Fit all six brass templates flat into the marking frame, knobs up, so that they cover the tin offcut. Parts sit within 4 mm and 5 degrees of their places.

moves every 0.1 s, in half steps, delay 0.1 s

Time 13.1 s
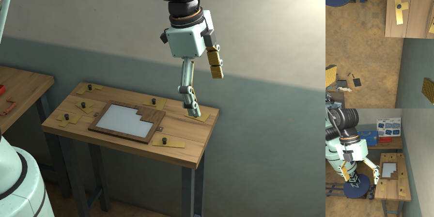C538 R526670487524597494542495590176e441494459

hold
R497500503500502500500
R494502508502506500500
R481502521506514500500
R464504536513522501500
R450502548516528500500
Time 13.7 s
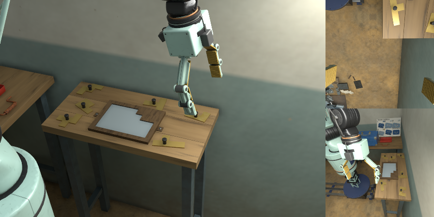C538 R523670490524597495549493587176e441494460

R445504551517532502500
R443504551519534501500
R443504551519534503500
R442502550519532503500
R444502549520532505500
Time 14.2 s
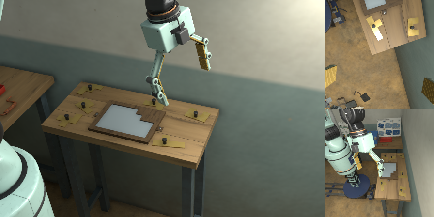C538 R509671503524597502572481567176e434492463

R442502550520532505500
R442500550520532507500
R442500550520532507500
R445500551520532507500
R443500551520532507500
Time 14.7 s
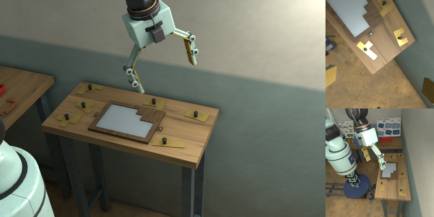C538 R495671515524597510588474539176e427490465

R443500551520532507500
R445500551520532507500
R445498551522530507500
R445498551523530509500
R447498551523530509500
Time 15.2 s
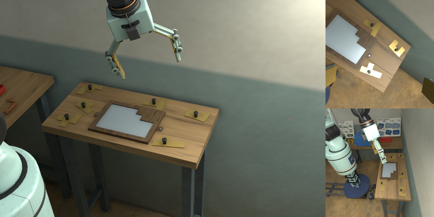C538 R482670528524595520596474507176e420489467

R445498553521530509500
R445498553521530509500
R443496553523530509500
R441496554523530509500
R441496554521530511500
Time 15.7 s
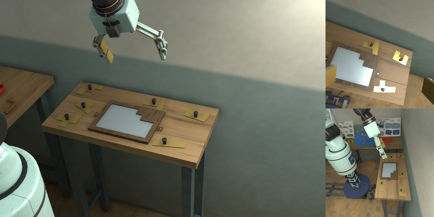C538 R471668540524592530595483476176e414488469

R440492556521530511500
R443490551521528511500
R447490544521524511500
R459492535517516508500
R473496525510508506500
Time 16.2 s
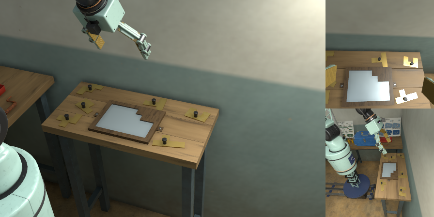C538 R459667550526588539587497450176e409487471

R486498512505504503500
hold
hold
hold
hold
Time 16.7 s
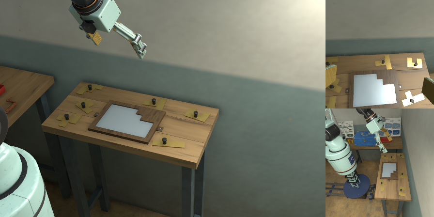C538 R457666553526587541585500448176e407487472

B496500500
B484500500
B469500500
B455500499
B447500499
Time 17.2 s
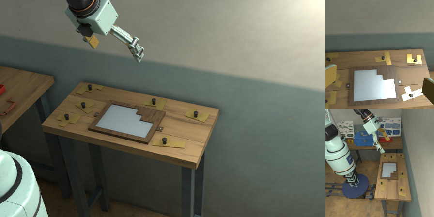C538 R454666545525588541585500448176e405487466

B444500499
B447500500
B455500500
B468500500
B484500499
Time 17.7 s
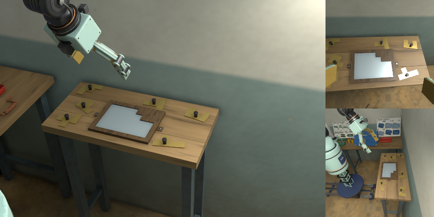C538 R445666520526587542585500448176e396487441

R501502504
hold
hold
hold
hold
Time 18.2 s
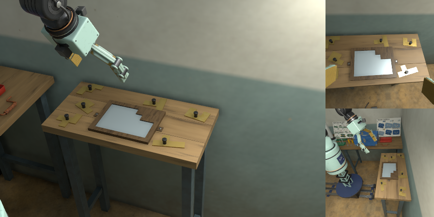C538 R444666519526587541585500448176e395487438

R504506507500498500460
R511516518500494498460
R525536541501488496460
R536554561501484496460
R541568574501480496460
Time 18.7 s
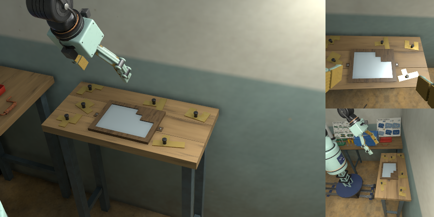C538 R449673526524587543589498454143e402492448

R540574577503476497460
R537576575506474499460
R539576575508474500460
R539576575508474500460
R543576574508474500460
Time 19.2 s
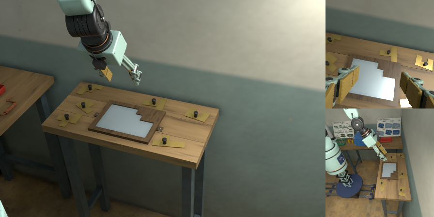C538 R458690543516586548596498472087e418505466

R547576573510474500460
R549574572511474501470
R549574572511474501500
R549572572511474501500
R547572573511474501500
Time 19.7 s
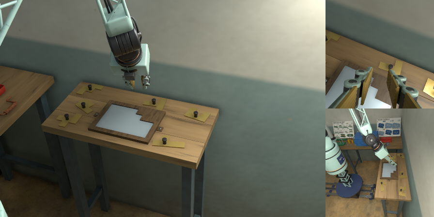C538 R470710562503583555600500496035e440526483

R547572571511474501500
R541568566510476500500
R537562557510478500500
R526542537508486498500
R515524519506494499500
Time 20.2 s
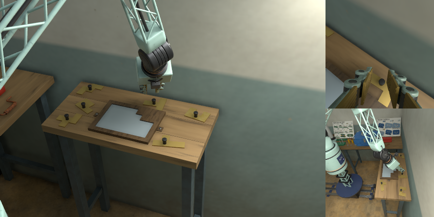C538 R480727578489580559598501518035e457549493

R504506507504498499500
hold
R500500502
hold
hold
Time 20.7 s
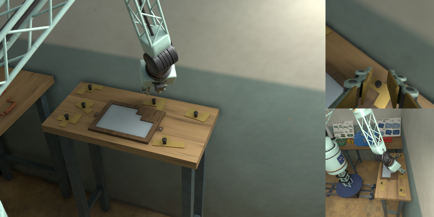C538 R481729580488579560598500519035e460553495

hold
hold
R500500502
hold
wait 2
R502512500
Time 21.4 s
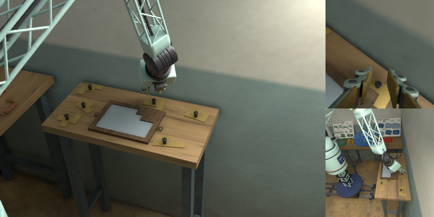C538 R481729580488579560598500519035e460553495

R502526500
R500540500
R500542500
R500538500
R502530500
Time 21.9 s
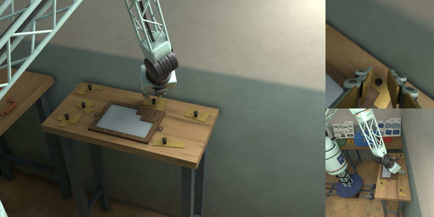C538 R481736580488579560598500520035e462559497

R500516498
R500508498
hold
hold
hold
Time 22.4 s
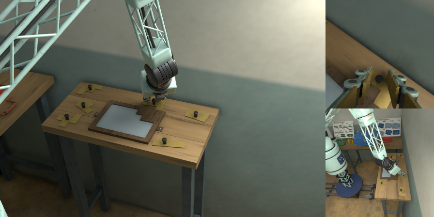C538 R481740580488579560598500519035e464562499

R500500500500500500465
hold
hold
hold
hold
hold
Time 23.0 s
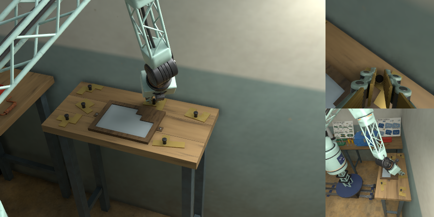C538 R481740580488579560598500519016e464562499

R500494500
R500480500
R500458500500502500500
R498434499
R493432496500508500500
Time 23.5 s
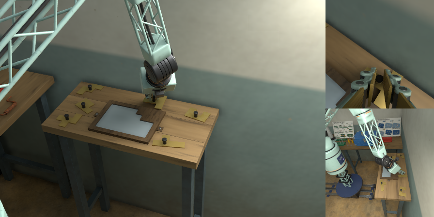C538 R481735580489579560598500518016e463559497

R483454490500518500500
R473482484500526500500
R470496481500532500500
R470498479500532500500
R468502479498534499500
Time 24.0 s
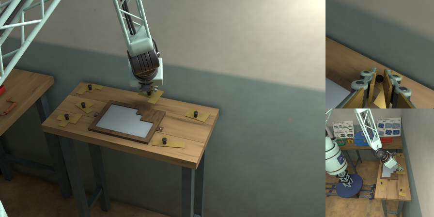C538 R476726576501579562600500499016e454548496

R466502480498534499500
R464500478498536499500
R465500476498538500500
R463500476498540500500
R463500476498542499500
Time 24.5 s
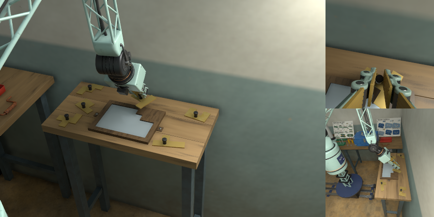C538 R468726570519579559595501468016e441544502

R461500477498542499500
R461500477497544497500
R461500477498544499500
R461500477498544499500
R463500476498542499500
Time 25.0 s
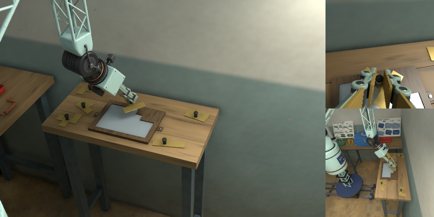C538 R458727564538579548577501436016e422542511

R462500479497542497500
R462500479497544497500
R462498479498544499500
R462498481498542499500
R462500481500542498500
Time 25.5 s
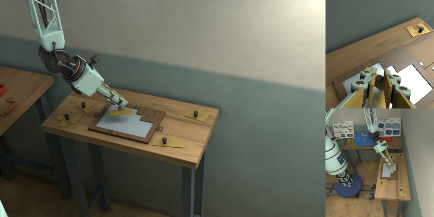C538 R449726558553579530549501413016e402542518

R462500479500542498500
R464500480500542498500
R467504484498536500500
R472514488498528500500
R484528494498518500500
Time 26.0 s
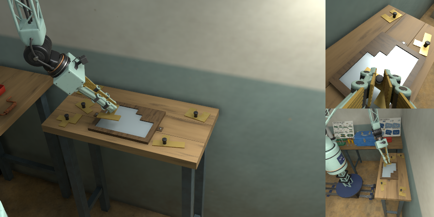C538 R440727552560579511517500401016e387543522

R493540498500508500500
R500538500
R500526500
hold
R500502500
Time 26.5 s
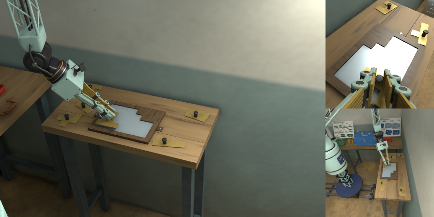C538 R438735552561579507511500401016e385551528

hold
hold
R500500500
R500506500
R500510500
R500510500
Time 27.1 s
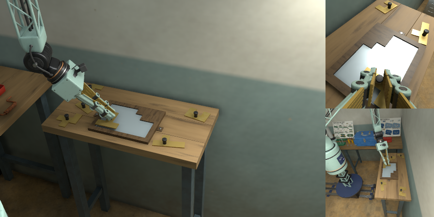C538 R438736551561579507511500401016e385552529

R500506500
R498504499
R497504497
R497504497
R500504498
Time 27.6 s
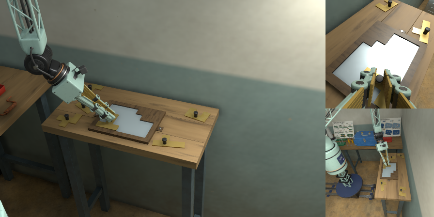C538 R438737551561579507511500401016e385554529

hold
R500500500
hold
hold
R500500500500500500511
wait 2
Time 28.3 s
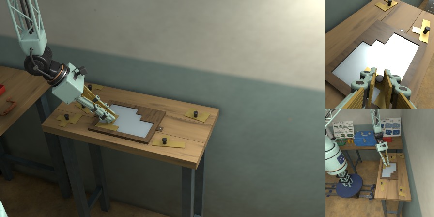C538 R438738551561579507511500401016e385554530

hold
hold
hold
R500494500
R500484500
R500462500
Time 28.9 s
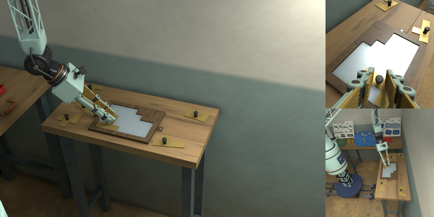C538 R438737551561579507511500401027e385554529

R502438500
R519432501500502500508
R547452505
R577480510498504499500
R598496511500506498500
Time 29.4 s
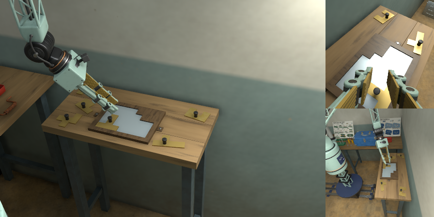C538 R444725552561579507511500401035e387543521

R610500512
R614500511501504498500
R614498512501504498500
R612500511501506498500
R614500511
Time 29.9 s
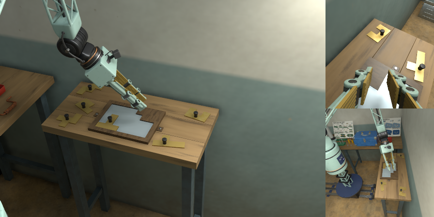C538 R472724554561579503506499400035e407544518

R612500511501504498500
R613498513501504498500
R613500513501504498500
R613502513503504497500
R612504511503504495500
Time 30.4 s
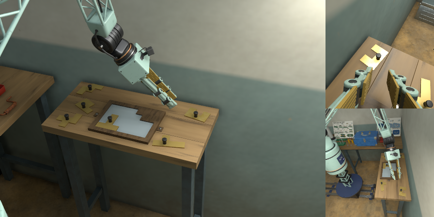C538 R501724557561579499501499400035e426549514

R602508512
R583518510501502498500
R555522507
R528518505
R509508502503498495500
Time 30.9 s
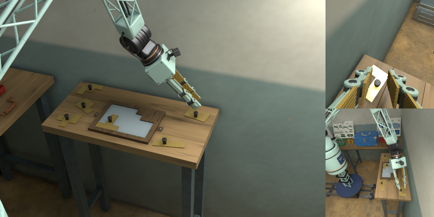C538 R522728559561579497497499400035e440557512

R500504502
hold
hold
hold
R500512500
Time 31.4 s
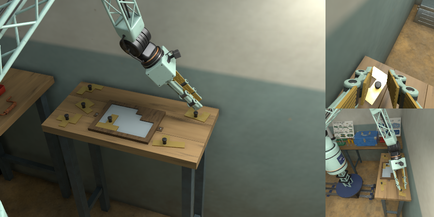C538 R522729559562578499498500400035e441558513

R500526500
R500540502
R499542502
R498538500
R500530500
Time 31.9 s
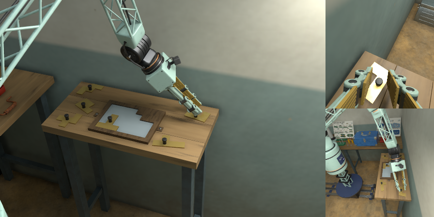C538 R522737559562578498498500400035e442564516

R500516500
R500510500
hold
hold
hold
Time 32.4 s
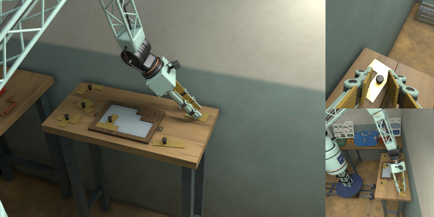C538 R522740559563578499498500400035e443567517

R500500500500500500465
R500500500
hold
hold
hold
hold
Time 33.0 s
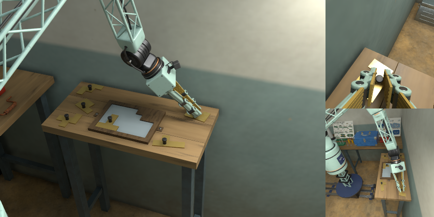C538 R522740559563578499498500400016e443567517

R500498500
R500488500
R500472500
R498446500
R496430499500498502500
R488440495498488500500
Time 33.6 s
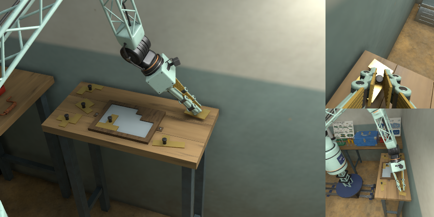C538 R522735559563578499498500400016e442563515

R481466488498480500500
R474490486500472498500
R467496484500466500500
R465500482500464502500
R465502482500464502500
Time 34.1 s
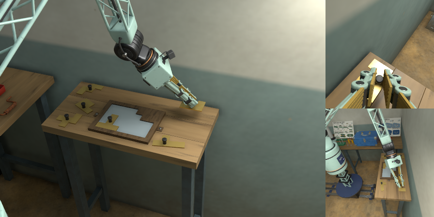C538 R516726557562577511518500402016e440552509

R465500482499464502500
R464500480499462502500
R464500480500462502500
R465500482501460504500
R465500482501460504500
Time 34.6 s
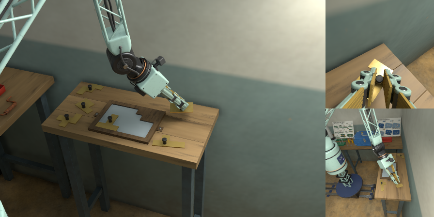C538 R507726552556578530549499413016e443547502

R465500482500458502500
R465500482500458502500
R463500483501458504500
R462502481501458504500
R465500482501458504500
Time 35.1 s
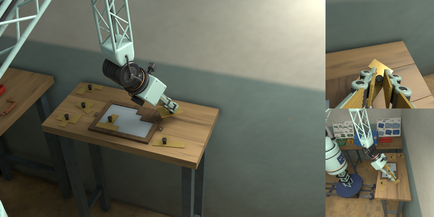C538 R497726548542578547576499435016e450544494

R465500482501458504500
R467500482501458504500
R465500482502458501500
R467500482502458501500
R467498484500458502500
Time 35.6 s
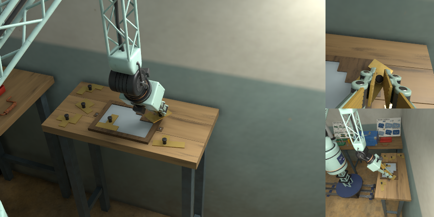C538 R487727543523578558594499465016e459543485

R467500484501458504500
R467500484501458504500
R467500484501460504500
R472504486500464502500
R479512489500472502500
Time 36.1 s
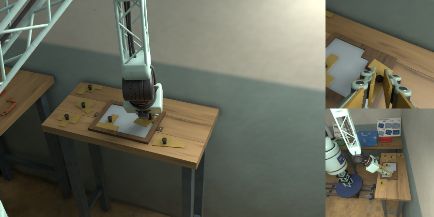C538 R478727539501579562600499500016e466543478

R488526495502482501500
R497538497
R500538500
R500526500500500500500
R500512500
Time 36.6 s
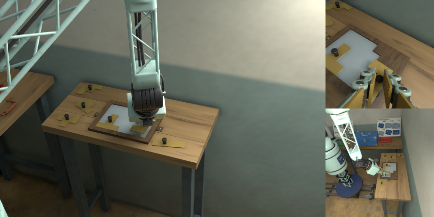C538 R474733537491578562599500514016e473550478

hold
hold
hold
R500504500
R500510500500498498500
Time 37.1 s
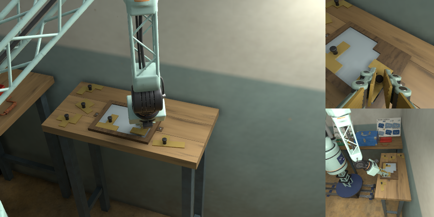C538 R474735538491578562599500514016e473551479

R502510500
R502506500
R502502500
R502504501
R502506500
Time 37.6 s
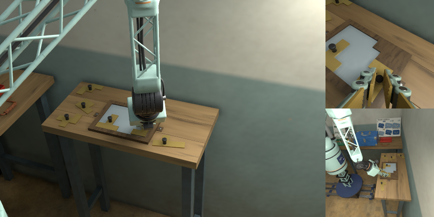C538 R475737537491578561599499515016e474553479

R501506498
hold
hold
hold
hold
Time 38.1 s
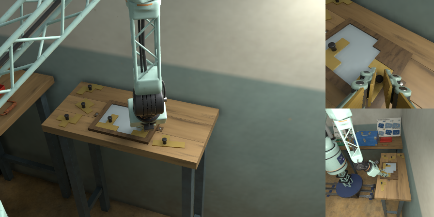C538 R475738537491578562599500515016e475554479

R502500500500500500511
hold
hold
R500500500
hold
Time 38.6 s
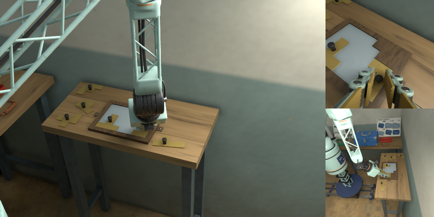C538 R475738537491578562599500515027e475554479

hold
R500494500
R500486500
R500468500
R501450498
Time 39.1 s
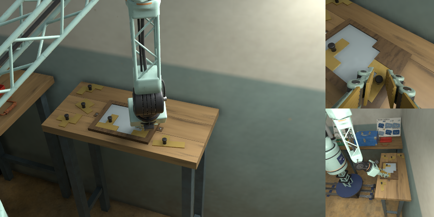C538 R475737537491578562599499515027e475553479

R510446489498498500508
R525460475496494501500
R544482460494490500500
R560496444492488500500
R565502438492488500500
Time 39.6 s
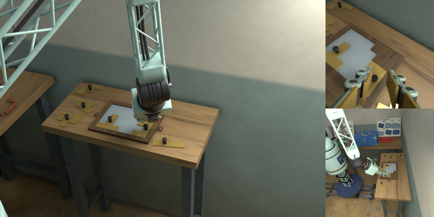C538 R479727533490580559598499518035e472543471

R562508441492488500500
R543510458493490498500
R525510477
R510506491496498499500
hold
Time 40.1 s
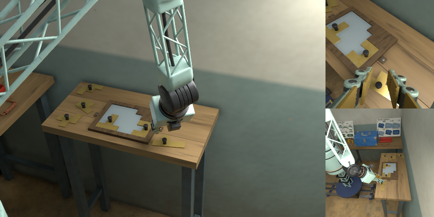C538 R492728521485583554596500527035e480544460

hold
hold
R500512500
R500526500
R500540500
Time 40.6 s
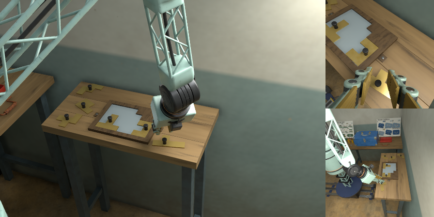C538 R493729520485583553596500527035e480544460

R500544500
R500538498
R500530498
R500516500
R500508500
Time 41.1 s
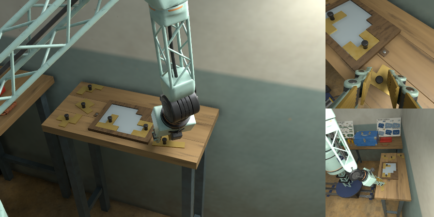C538 R493739520484583553596500528035e485553463

hold
hold
R500500500500500500465
hold
hold
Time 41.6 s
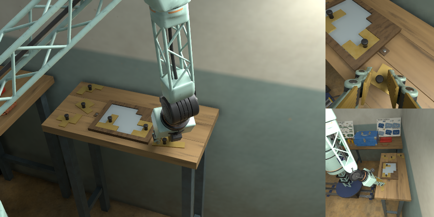C538 R493740520485583553596500527029e486553464

hold
hold
hold
R500498500
R500488500
R500472500
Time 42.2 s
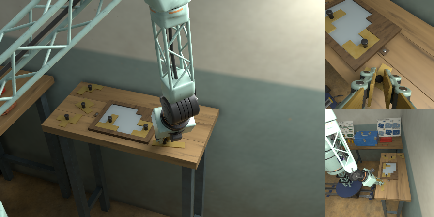C538 R493740520485583553596500527016e486554464

R498446500500502500500
R497428503500504500500
R484440512500512500500
R475468523500522500500
R465492532502530500500
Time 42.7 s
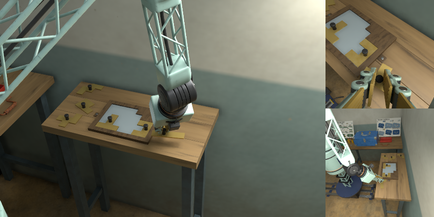C538 R491727521487584553597500523016e478542461

R460498531500534500500
R459500533500536500500
R459500535500536500500
R457500535500536500500
R455498536500538500500
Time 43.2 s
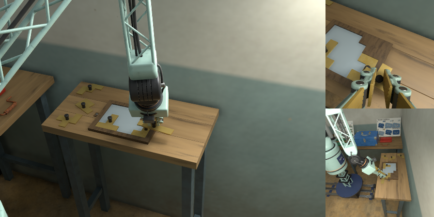C538 R482726529503583555600500493016e467539473

R453500536500540498500
R454498538500542498500
R456500538500542498500
R454500538500542498500
R454500538500540498500
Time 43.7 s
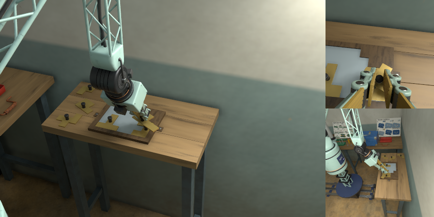C538 R471726538522583551591501459016e448538490

R454498540498542499500
R454498540498542499500
R453498541500542498500
R453500541500540498500
R454500540500540498500
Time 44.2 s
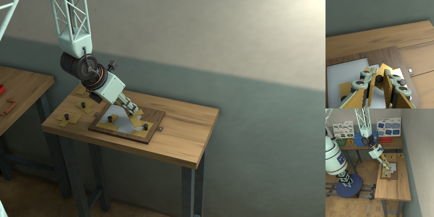C538 R459726548538584539571501430016e423538506

R456498540500540498500
R460498537500538498500
R460498537500536498500
R459500535500534500500
R461500534500534500500
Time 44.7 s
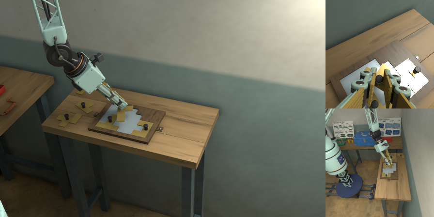C538 R448726558550584522541500409016e398540517

R463500534500534500500
R463500534500534498500
R465502532501532498500
R469512526502526500500
R482524517502518500500
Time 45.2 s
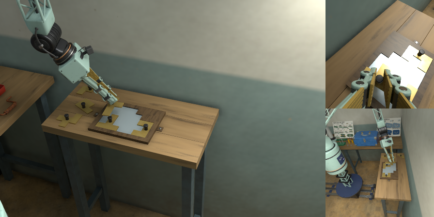C538 R438727566555583506512500401016e386546524

R492536508
R497538503
R500528500502500501500
R500514500
hold
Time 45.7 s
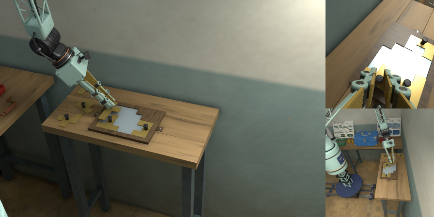C538 R436734568556583503506500400016e385552528

hold
hold
R500504500
R500510500498500500500
R502510500
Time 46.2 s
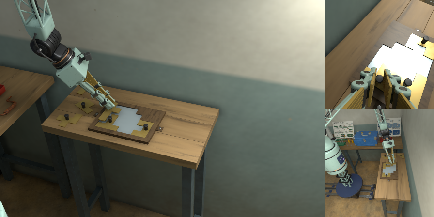C538 R436735568555583504506500400016e385553529

R500506500
R498504500
R496502501
R498504500
R498504499
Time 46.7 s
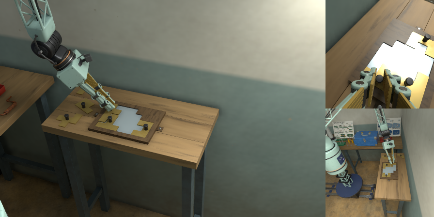C538 R436737568555583503506500400016e385554530

hold
R500500500
hold
hold
R500500500500500500511
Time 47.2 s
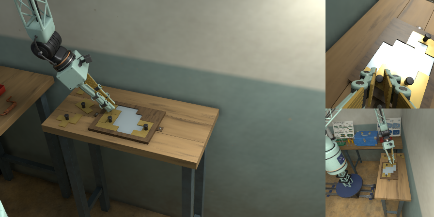C538 R436738568555583503506500400016e385555530

hold
hold
hold
hold
hold
R500494500
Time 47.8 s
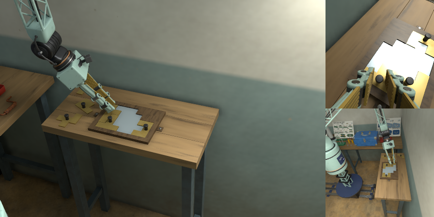C538 R436738568555583503506500400027e385555530

R500484500
R498464500
R499440502
R489436515500496500508
R478454534500488498500
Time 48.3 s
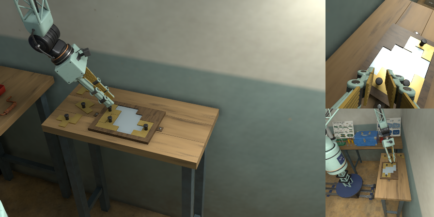C538 R436729569555583504507500400027e385549526

R461482559499480496500
R448496579501474496500
R439500587501470496500
R439500592503468495500
R439502592503468495500
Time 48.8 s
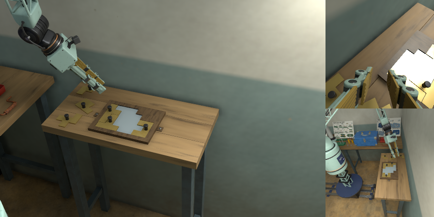C538 R424725586555582514526499404035e376547526

R439504592505468495500
R444510582505470495500
R454518569505474497500
R469518549506482499500
R484516527504488501500
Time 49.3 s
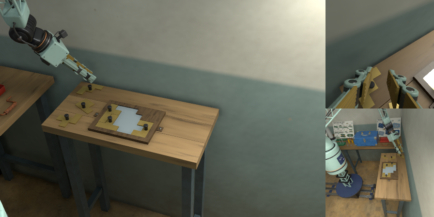C538 R411728607554579529549498413035e366555531

R492508510
hold
hold
hold
R500500500
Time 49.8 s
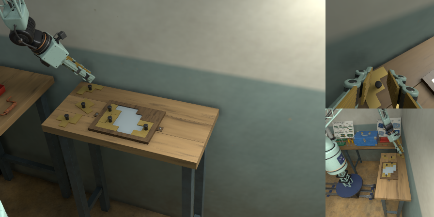C538 R410729608553579531551500414035e366555531

R500506500
R500518500
R500532500
R500544500
R501544498
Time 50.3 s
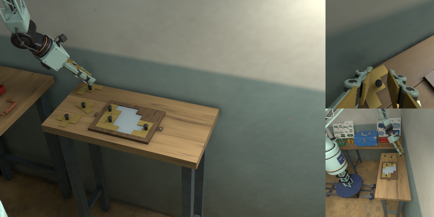C538 R410734608553579531551500414035e366559534

R500536500
R500522500
R500512500
R500504500
hold
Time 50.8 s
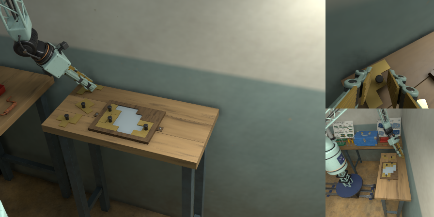C538 R410740608553579531551500414035e366564537

hold
hold
R500500500500500500465
hold
hold
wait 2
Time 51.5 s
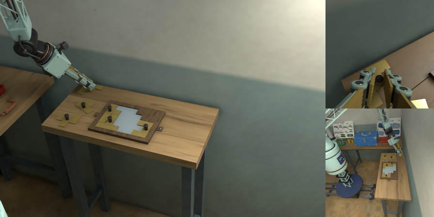C538 R410740608553579531551500414017e366564537

hold
R500494500
R500482500
R500458500
R501434498500498500500
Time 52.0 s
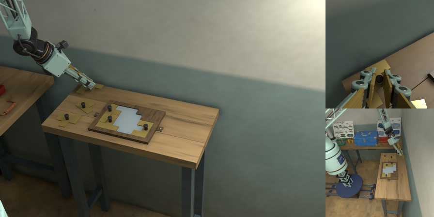C538 R410738608553579532551500414016e366563536

R507434488500492500500
R518454475500484500500
R527480466500476500500
R531496459498472500500
R531500457498470500500
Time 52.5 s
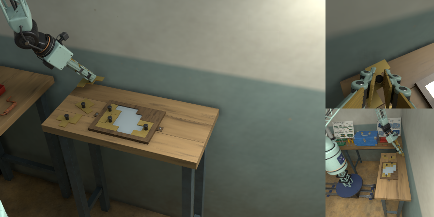C538 R413726603548579539562500422016e370550528

R531500457498470500500
R531500457500470500500
R530500455500468500500
R534500454499466502500
R535500452499466502500
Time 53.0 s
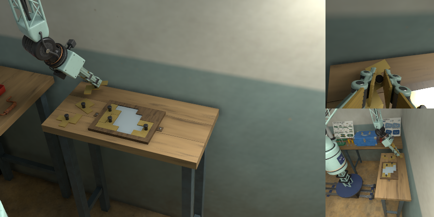C538 R421726592536578550582499442016e385545524

R537500450499464502500
R539500449500460502500
R542500446500458502500
R542500446499458502500
R540500447499458502500
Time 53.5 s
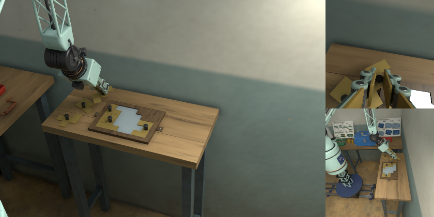C538 R430727578518579559596499472016e408543517

R542500446500458502500
R542498446501458504500
R542500446501458504500
R542500446499458502500
R545500448500458502500
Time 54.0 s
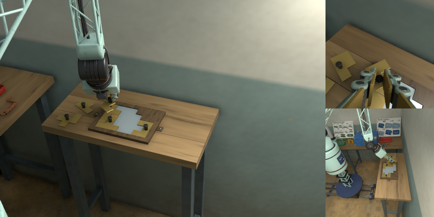C538 R440727564496579561600499508016e434542504

R545498448500458502500
R545498448500458502500
R543500448500460500500
R541502450500462500500
R535510460500470500500
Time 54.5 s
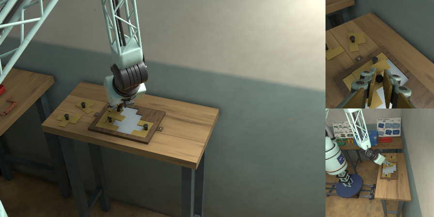C538 R450726551474579556591499542016e455543489

R528520472498478500500
R516534488498488500500
R507540496500494498500
R502532500
R500518502
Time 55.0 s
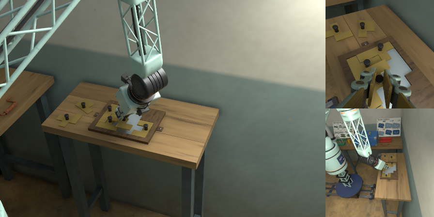C538 R454734545466579551583500555016e466550486

R500506500
hold
hold
hold
R502504500
R502510500
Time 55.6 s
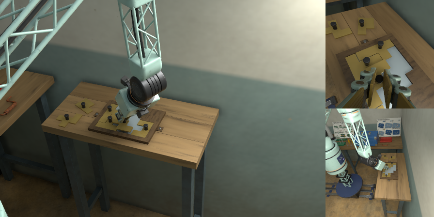C538 R454735545467579551584500555016e467552487

R502512501500500502500
R500508500
hold
R498502499
R498504499
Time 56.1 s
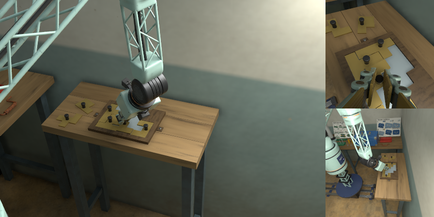C538 R454737545466579551584500555016e468554488

R498506500
R500502500
hold
hold
R500500500500500500511
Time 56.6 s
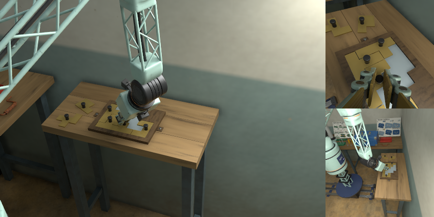C538 R454738545466579551584500555016e468555488

hold
hold
hold
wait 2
R500494500
R500482500
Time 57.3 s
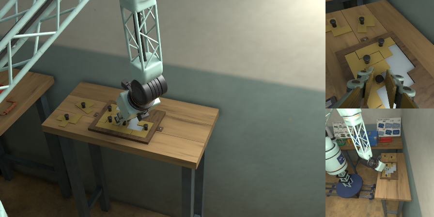C538 R454738545466579551584500555027e468555488

R500462500
R498438500
R482436502498498500508
R457452509498496499500
R428478516498496499500
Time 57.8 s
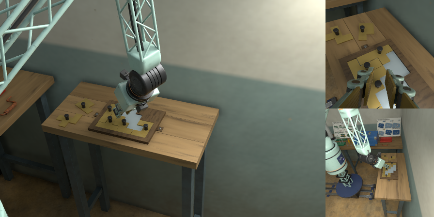C538 R453727545466579551584500555028e463545484

R406492521498496499500
R394498520496494499500
R390500523495494497500
R390500523495494497500
R390500521498494499500
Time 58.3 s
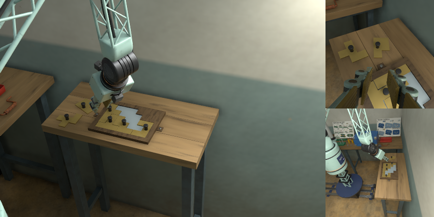C538 R430724551467581547581500558035e445539494

R390502523498494499500
R392504521498494499500
R402510520496494499500
R421520516
R447522511
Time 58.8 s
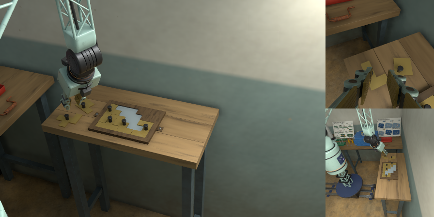C538 R403725556467584543579499562035e424537505

R472516505500498502500
R492508500
hold
hold
R502500500500500500500
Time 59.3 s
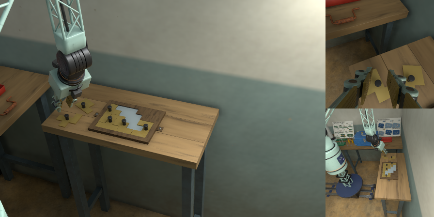C538 R395729558466584542578500563035e419540510

R500500500
hold
R500506500
R502518500
R501532498
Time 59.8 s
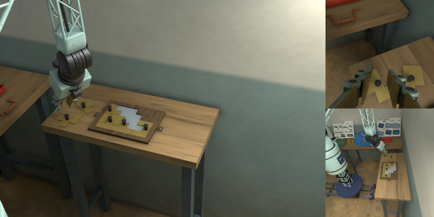C538 R396729558466584542578500563035e419540510

R500542498
R500542500
R500536500
R500522500
R500512500
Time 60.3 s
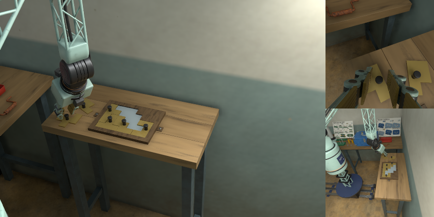C538 R396738558466584542578500563035e422549516

hold
hold
R500500500500500500465
hold
hold
hold
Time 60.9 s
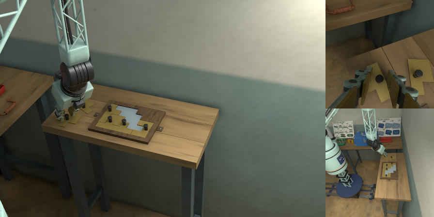C538 R396740558466584542578500563032e422551517

hold
hold
R500498500
R500488500
R500472500
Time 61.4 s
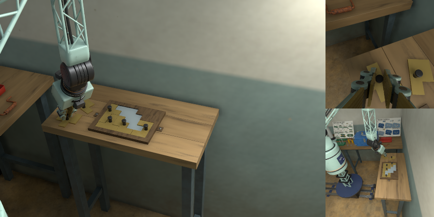C538 R396740558466584542578500563016e422551517

R502446500
R506432499500502500500
R517442496500512500500
R530466497500522500500
R544488495500530500500
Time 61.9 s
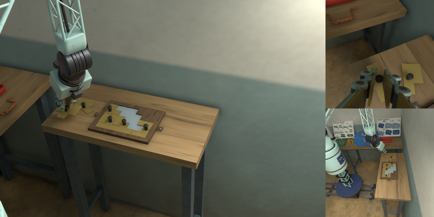C538 R397728557468584543580500560016e419539509

R554496495500536500500
R558500492500538500500
R560502493500540498500
R560500493500540498500
R558500494500542498500
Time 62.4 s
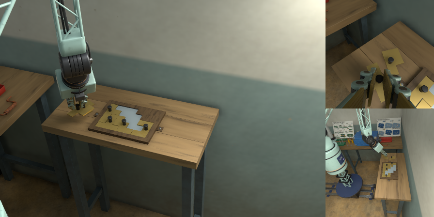C538 R410726556481584551594501533016e423538506

R558500494499542496500
R558500494499542496500
R558500494499540496500
R558500494499540496500
R559500496499542496500
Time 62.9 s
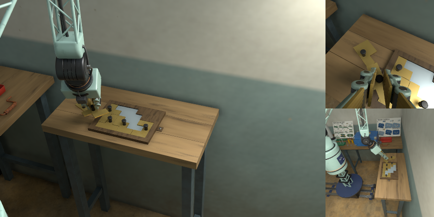C538 R425726554500584554600501499016e424537505

R559500496499542496500
R559498496499542496500
R559500496498542499500
R559500496497542497500
R558500494499542496500
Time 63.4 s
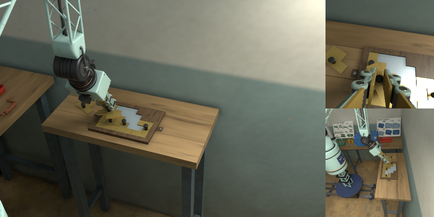C538 R440726552518584551593502464016e423537506

R556498494499542496500
R557498496499542496500
R557500496497540497500
R554502495499538496500
R544510495499532496500
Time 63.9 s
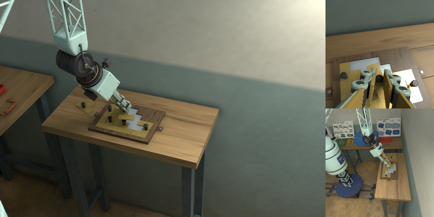C538 R457726551536585540573501432016e421537507

R531520499499524496500
R515532500
R504538501500506498500
R500532500
R500520500
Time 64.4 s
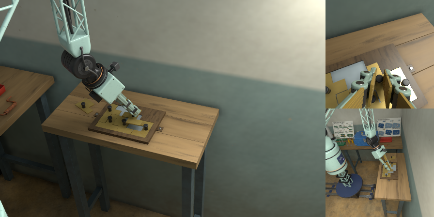C538 R462732550542584534563500422016e422543512

hold
hold
hold
R500506500
R500512500
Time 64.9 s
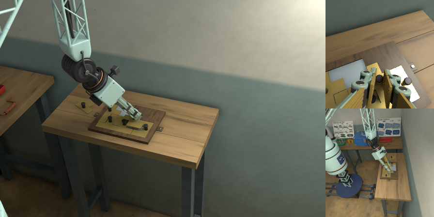C538 R462735550542584534562500422016e423546513

R500512500
R500506500
R502504501
hold
R500504500
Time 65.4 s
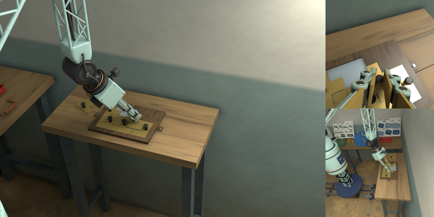C538 R462737550542584534563500422016e424548515

R498504499
hold
R498502499
hold
hold
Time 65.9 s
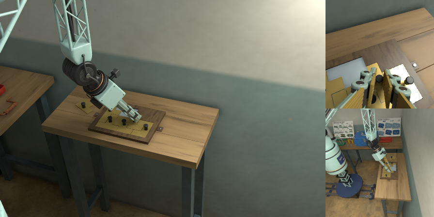C538 R462738550542584534563500422016e424549515

R500500500500500500511
hold
hold
hold
R500498500
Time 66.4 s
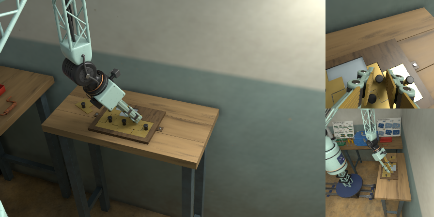C538 R462738550542584534562500422027e424549515

R500488500
R500474500
R498448500
R497430503500496500508
R487440505500488500500
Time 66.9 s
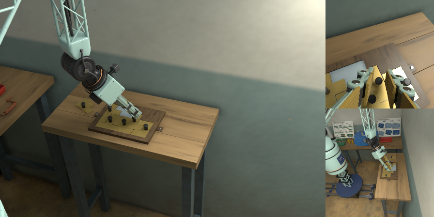C538 R462731550542584534563500422027e422544512

R476466510500478500500
R465490517500470500500
R458496521500462500500
R454500522502460501500
R454502522502458501500
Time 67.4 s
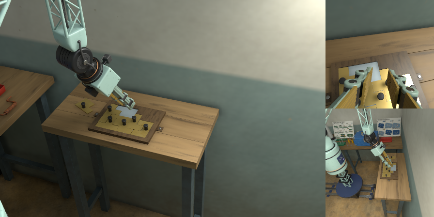C538 R454724554534584543579499439035e420536506

R453502520502458501500
R454502522500458502500
R454500522501458504500
R454500524503458503500
R456502521503456503500
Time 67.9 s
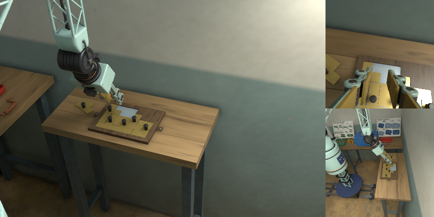C538 R442724560518584552595498470035e422536505

R454502522501456504500
R454502522501458504500
R454500522503458503500
R454502522503458503500
R454502522501458506500
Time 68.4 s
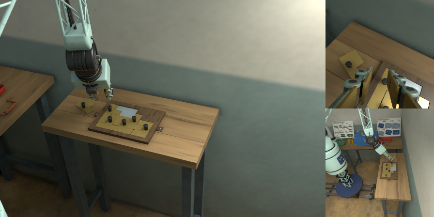C538 R431724565499583555600498505035e424536504

R454502522501458504500
R456502521501456504500
R454500522501456504500
R454500522501458504500
R454502524501458504500
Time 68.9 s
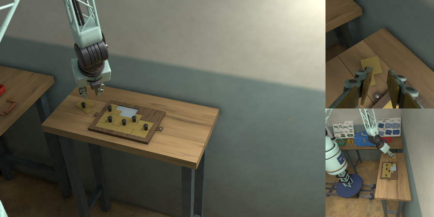C538 R419724571478583551591499541035e426538505

R456508521501460504500
R463518518501466504500
R470524514503474503500
R482520511503484503500
R493512504
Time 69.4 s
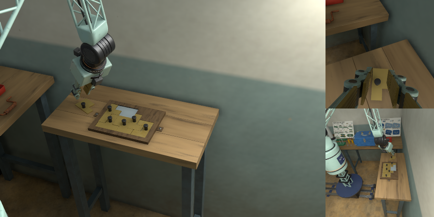C538 R410728576463583543575500566035e426545511

R498506500
R500502500500500500500
hold
hold
R500514500
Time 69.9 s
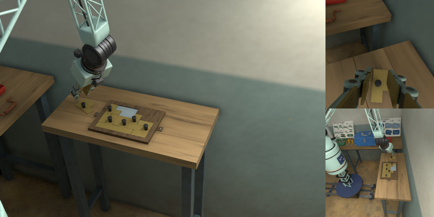C538 R409729576462582542575500566035e427545511

R498526500
R499540502
R499542502
R500540500
R500530500
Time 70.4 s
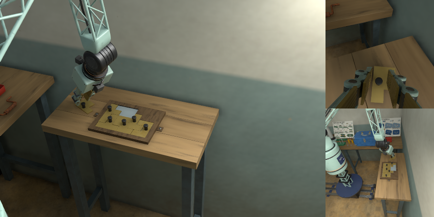C538 R409738577462582542575500566035e429553516

R501516498
R500508500
R500502500
hold
hold
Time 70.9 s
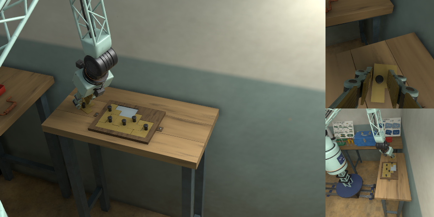C538 R409740576462582542575500566035e429555517

R500500500500500500465
hold
hold
hold
hold
hold
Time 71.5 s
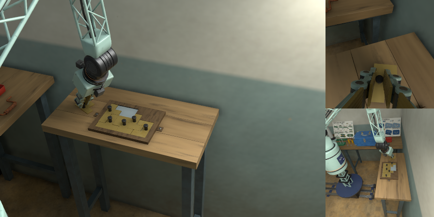C538 R409740576462582542575500566016e429555517

R500496500
R500486500
R500470500
R502446500
R502430500500504500500
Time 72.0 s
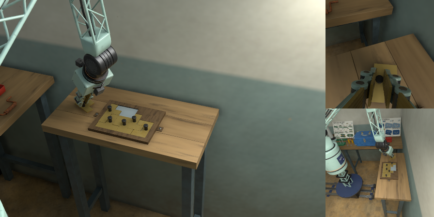C538 R409737576463582543575500566016e429553516

R508442498500512500500
R512470497500524500500
R518492498500534502500
R522498497500538502500
R523498494500540500500
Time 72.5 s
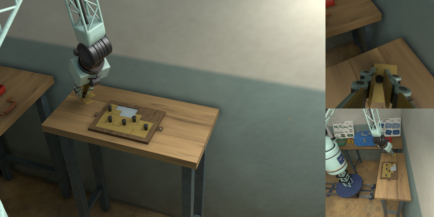C538 R411726576469582548584500554016e425542509

R524500496500542498500
R521500495500542498500
R523500494500542498500
R524500496500542498500
R522500497499542496500
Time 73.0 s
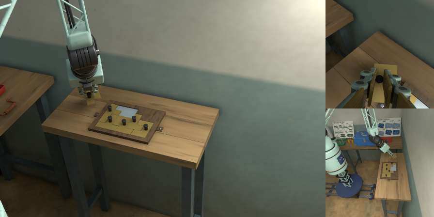C538 R418726575487582556598501521016e420541510

R522500497497542497500
R522500497497542497500
R522500497500542498500
R522500499499544496500
R522500499499544496500
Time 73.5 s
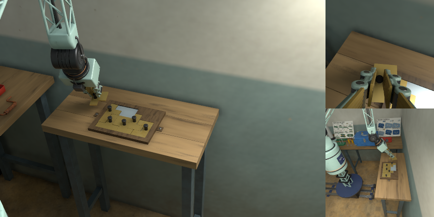C538 R423726574508582556599501485016e412540512

R520498497499544496500
R520500497499542496500
R522500499499542496500
R522500499500544498500
R520498499500544498500
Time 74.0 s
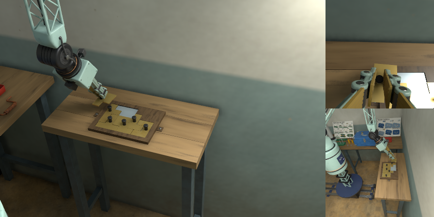C538 R429726573528582549587501450016e402540516

R520498499499542496500
R522500499499542496500
R522500499500544498500
R522500499500544498500
R520500499497542497500
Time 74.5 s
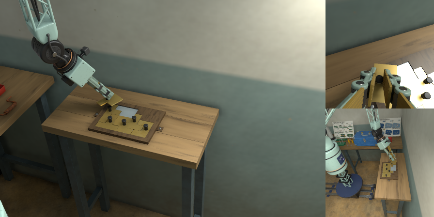C538 R435726572544583536562501422016e394541519

R523500500499542496500
R523498500500542498500
R523498500500542498500
R523500500500540498500
R523500500500540498500
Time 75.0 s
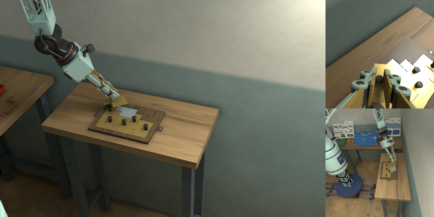C538 R441726571554583516529500404016e390544522

R523500500500540498500
R523498500500542498500
R524500498501542498500
R524500498501540498500
R524500498500540500500
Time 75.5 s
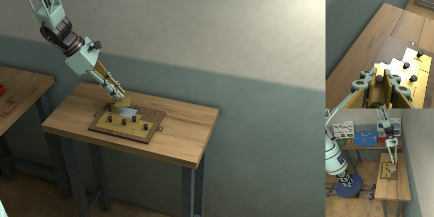C538 R447726571556582495492500400016e391550526

R522500499500538500500
R520508499500532500500
R516518498501524498500
R508530500501512498500
R502540501501504498500
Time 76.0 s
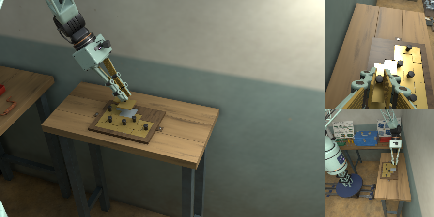C538 R452728570552583478462499407016e396557530

R500534500
R500520500
hold
R500502500
hold
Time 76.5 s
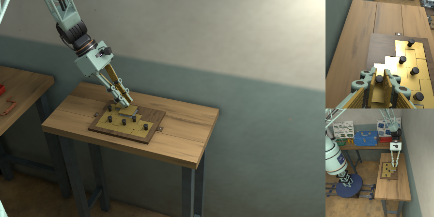C538 R453735571553582478461500408016e397563533

hold
R500506500
R502510500500500502500
R502512500
R500506498
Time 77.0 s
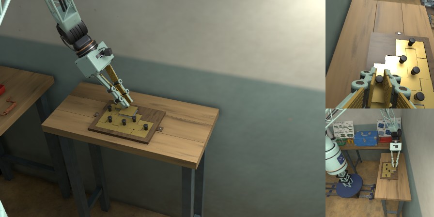C538 R453736571552582478461500408016e397563533

R498502499
R500502498
R500504498
R500504500
R500502500
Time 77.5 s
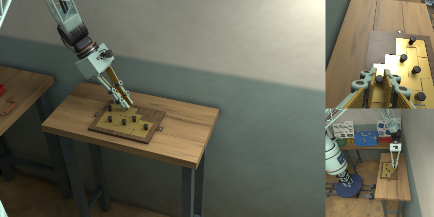C538 R453738570552583478461500408016e398564533

hold
R500500500
hold
R500500500500500500511
hold
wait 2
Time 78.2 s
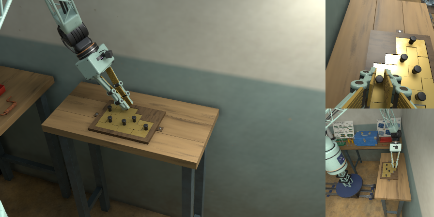C538 R453738570552583478461500408024e398564534

hold
R500492500
R500480500
R500456500
R500436500498500500540
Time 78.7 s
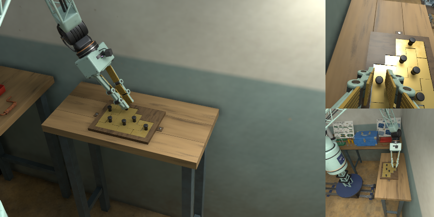C538 R453734570552583478461500408027e397561532

R495422497498498500540
R488418495500496500540
R473416484500490500535
R459416475498484499500
R445416469498478499500
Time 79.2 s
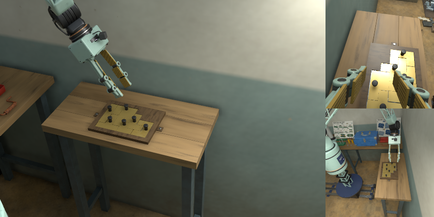C538 R448713567553583483468501405069e392543521

R439418464498476499500
R436424460498476500500
R437434462496476501500
R437452462496476501500
R439470464496478501500
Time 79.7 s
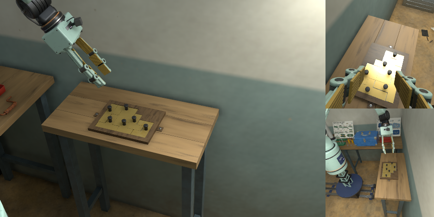C538 R434696559556582495489501401069e381525507

R449486468496480501500
R459496475496484501500
R475502484498492500500
R486502493499496502500
R495502497
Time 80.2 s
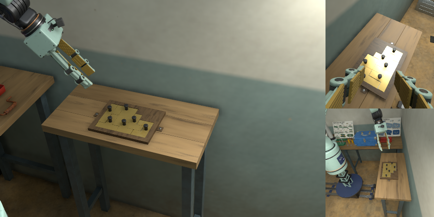C538 R423693552557582503504501400069e373517499

hold
hold
hold
hold
hold
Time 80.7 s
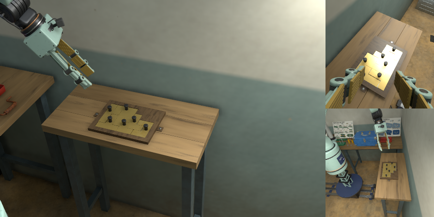C538 R422693552556583502504500400069e373517498

hold
hold
hold
hold
hold
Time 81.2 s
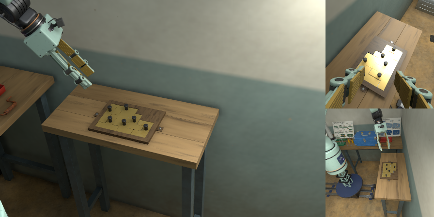C538 R422693552556583502504500400069e373517498

hold
hold
hold
hold
hold
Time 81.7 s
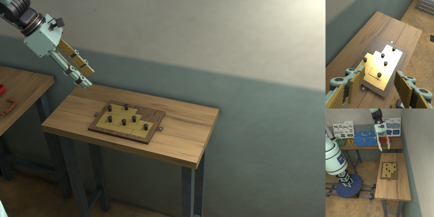C538 R422693552556583502504500400069e373517498

done
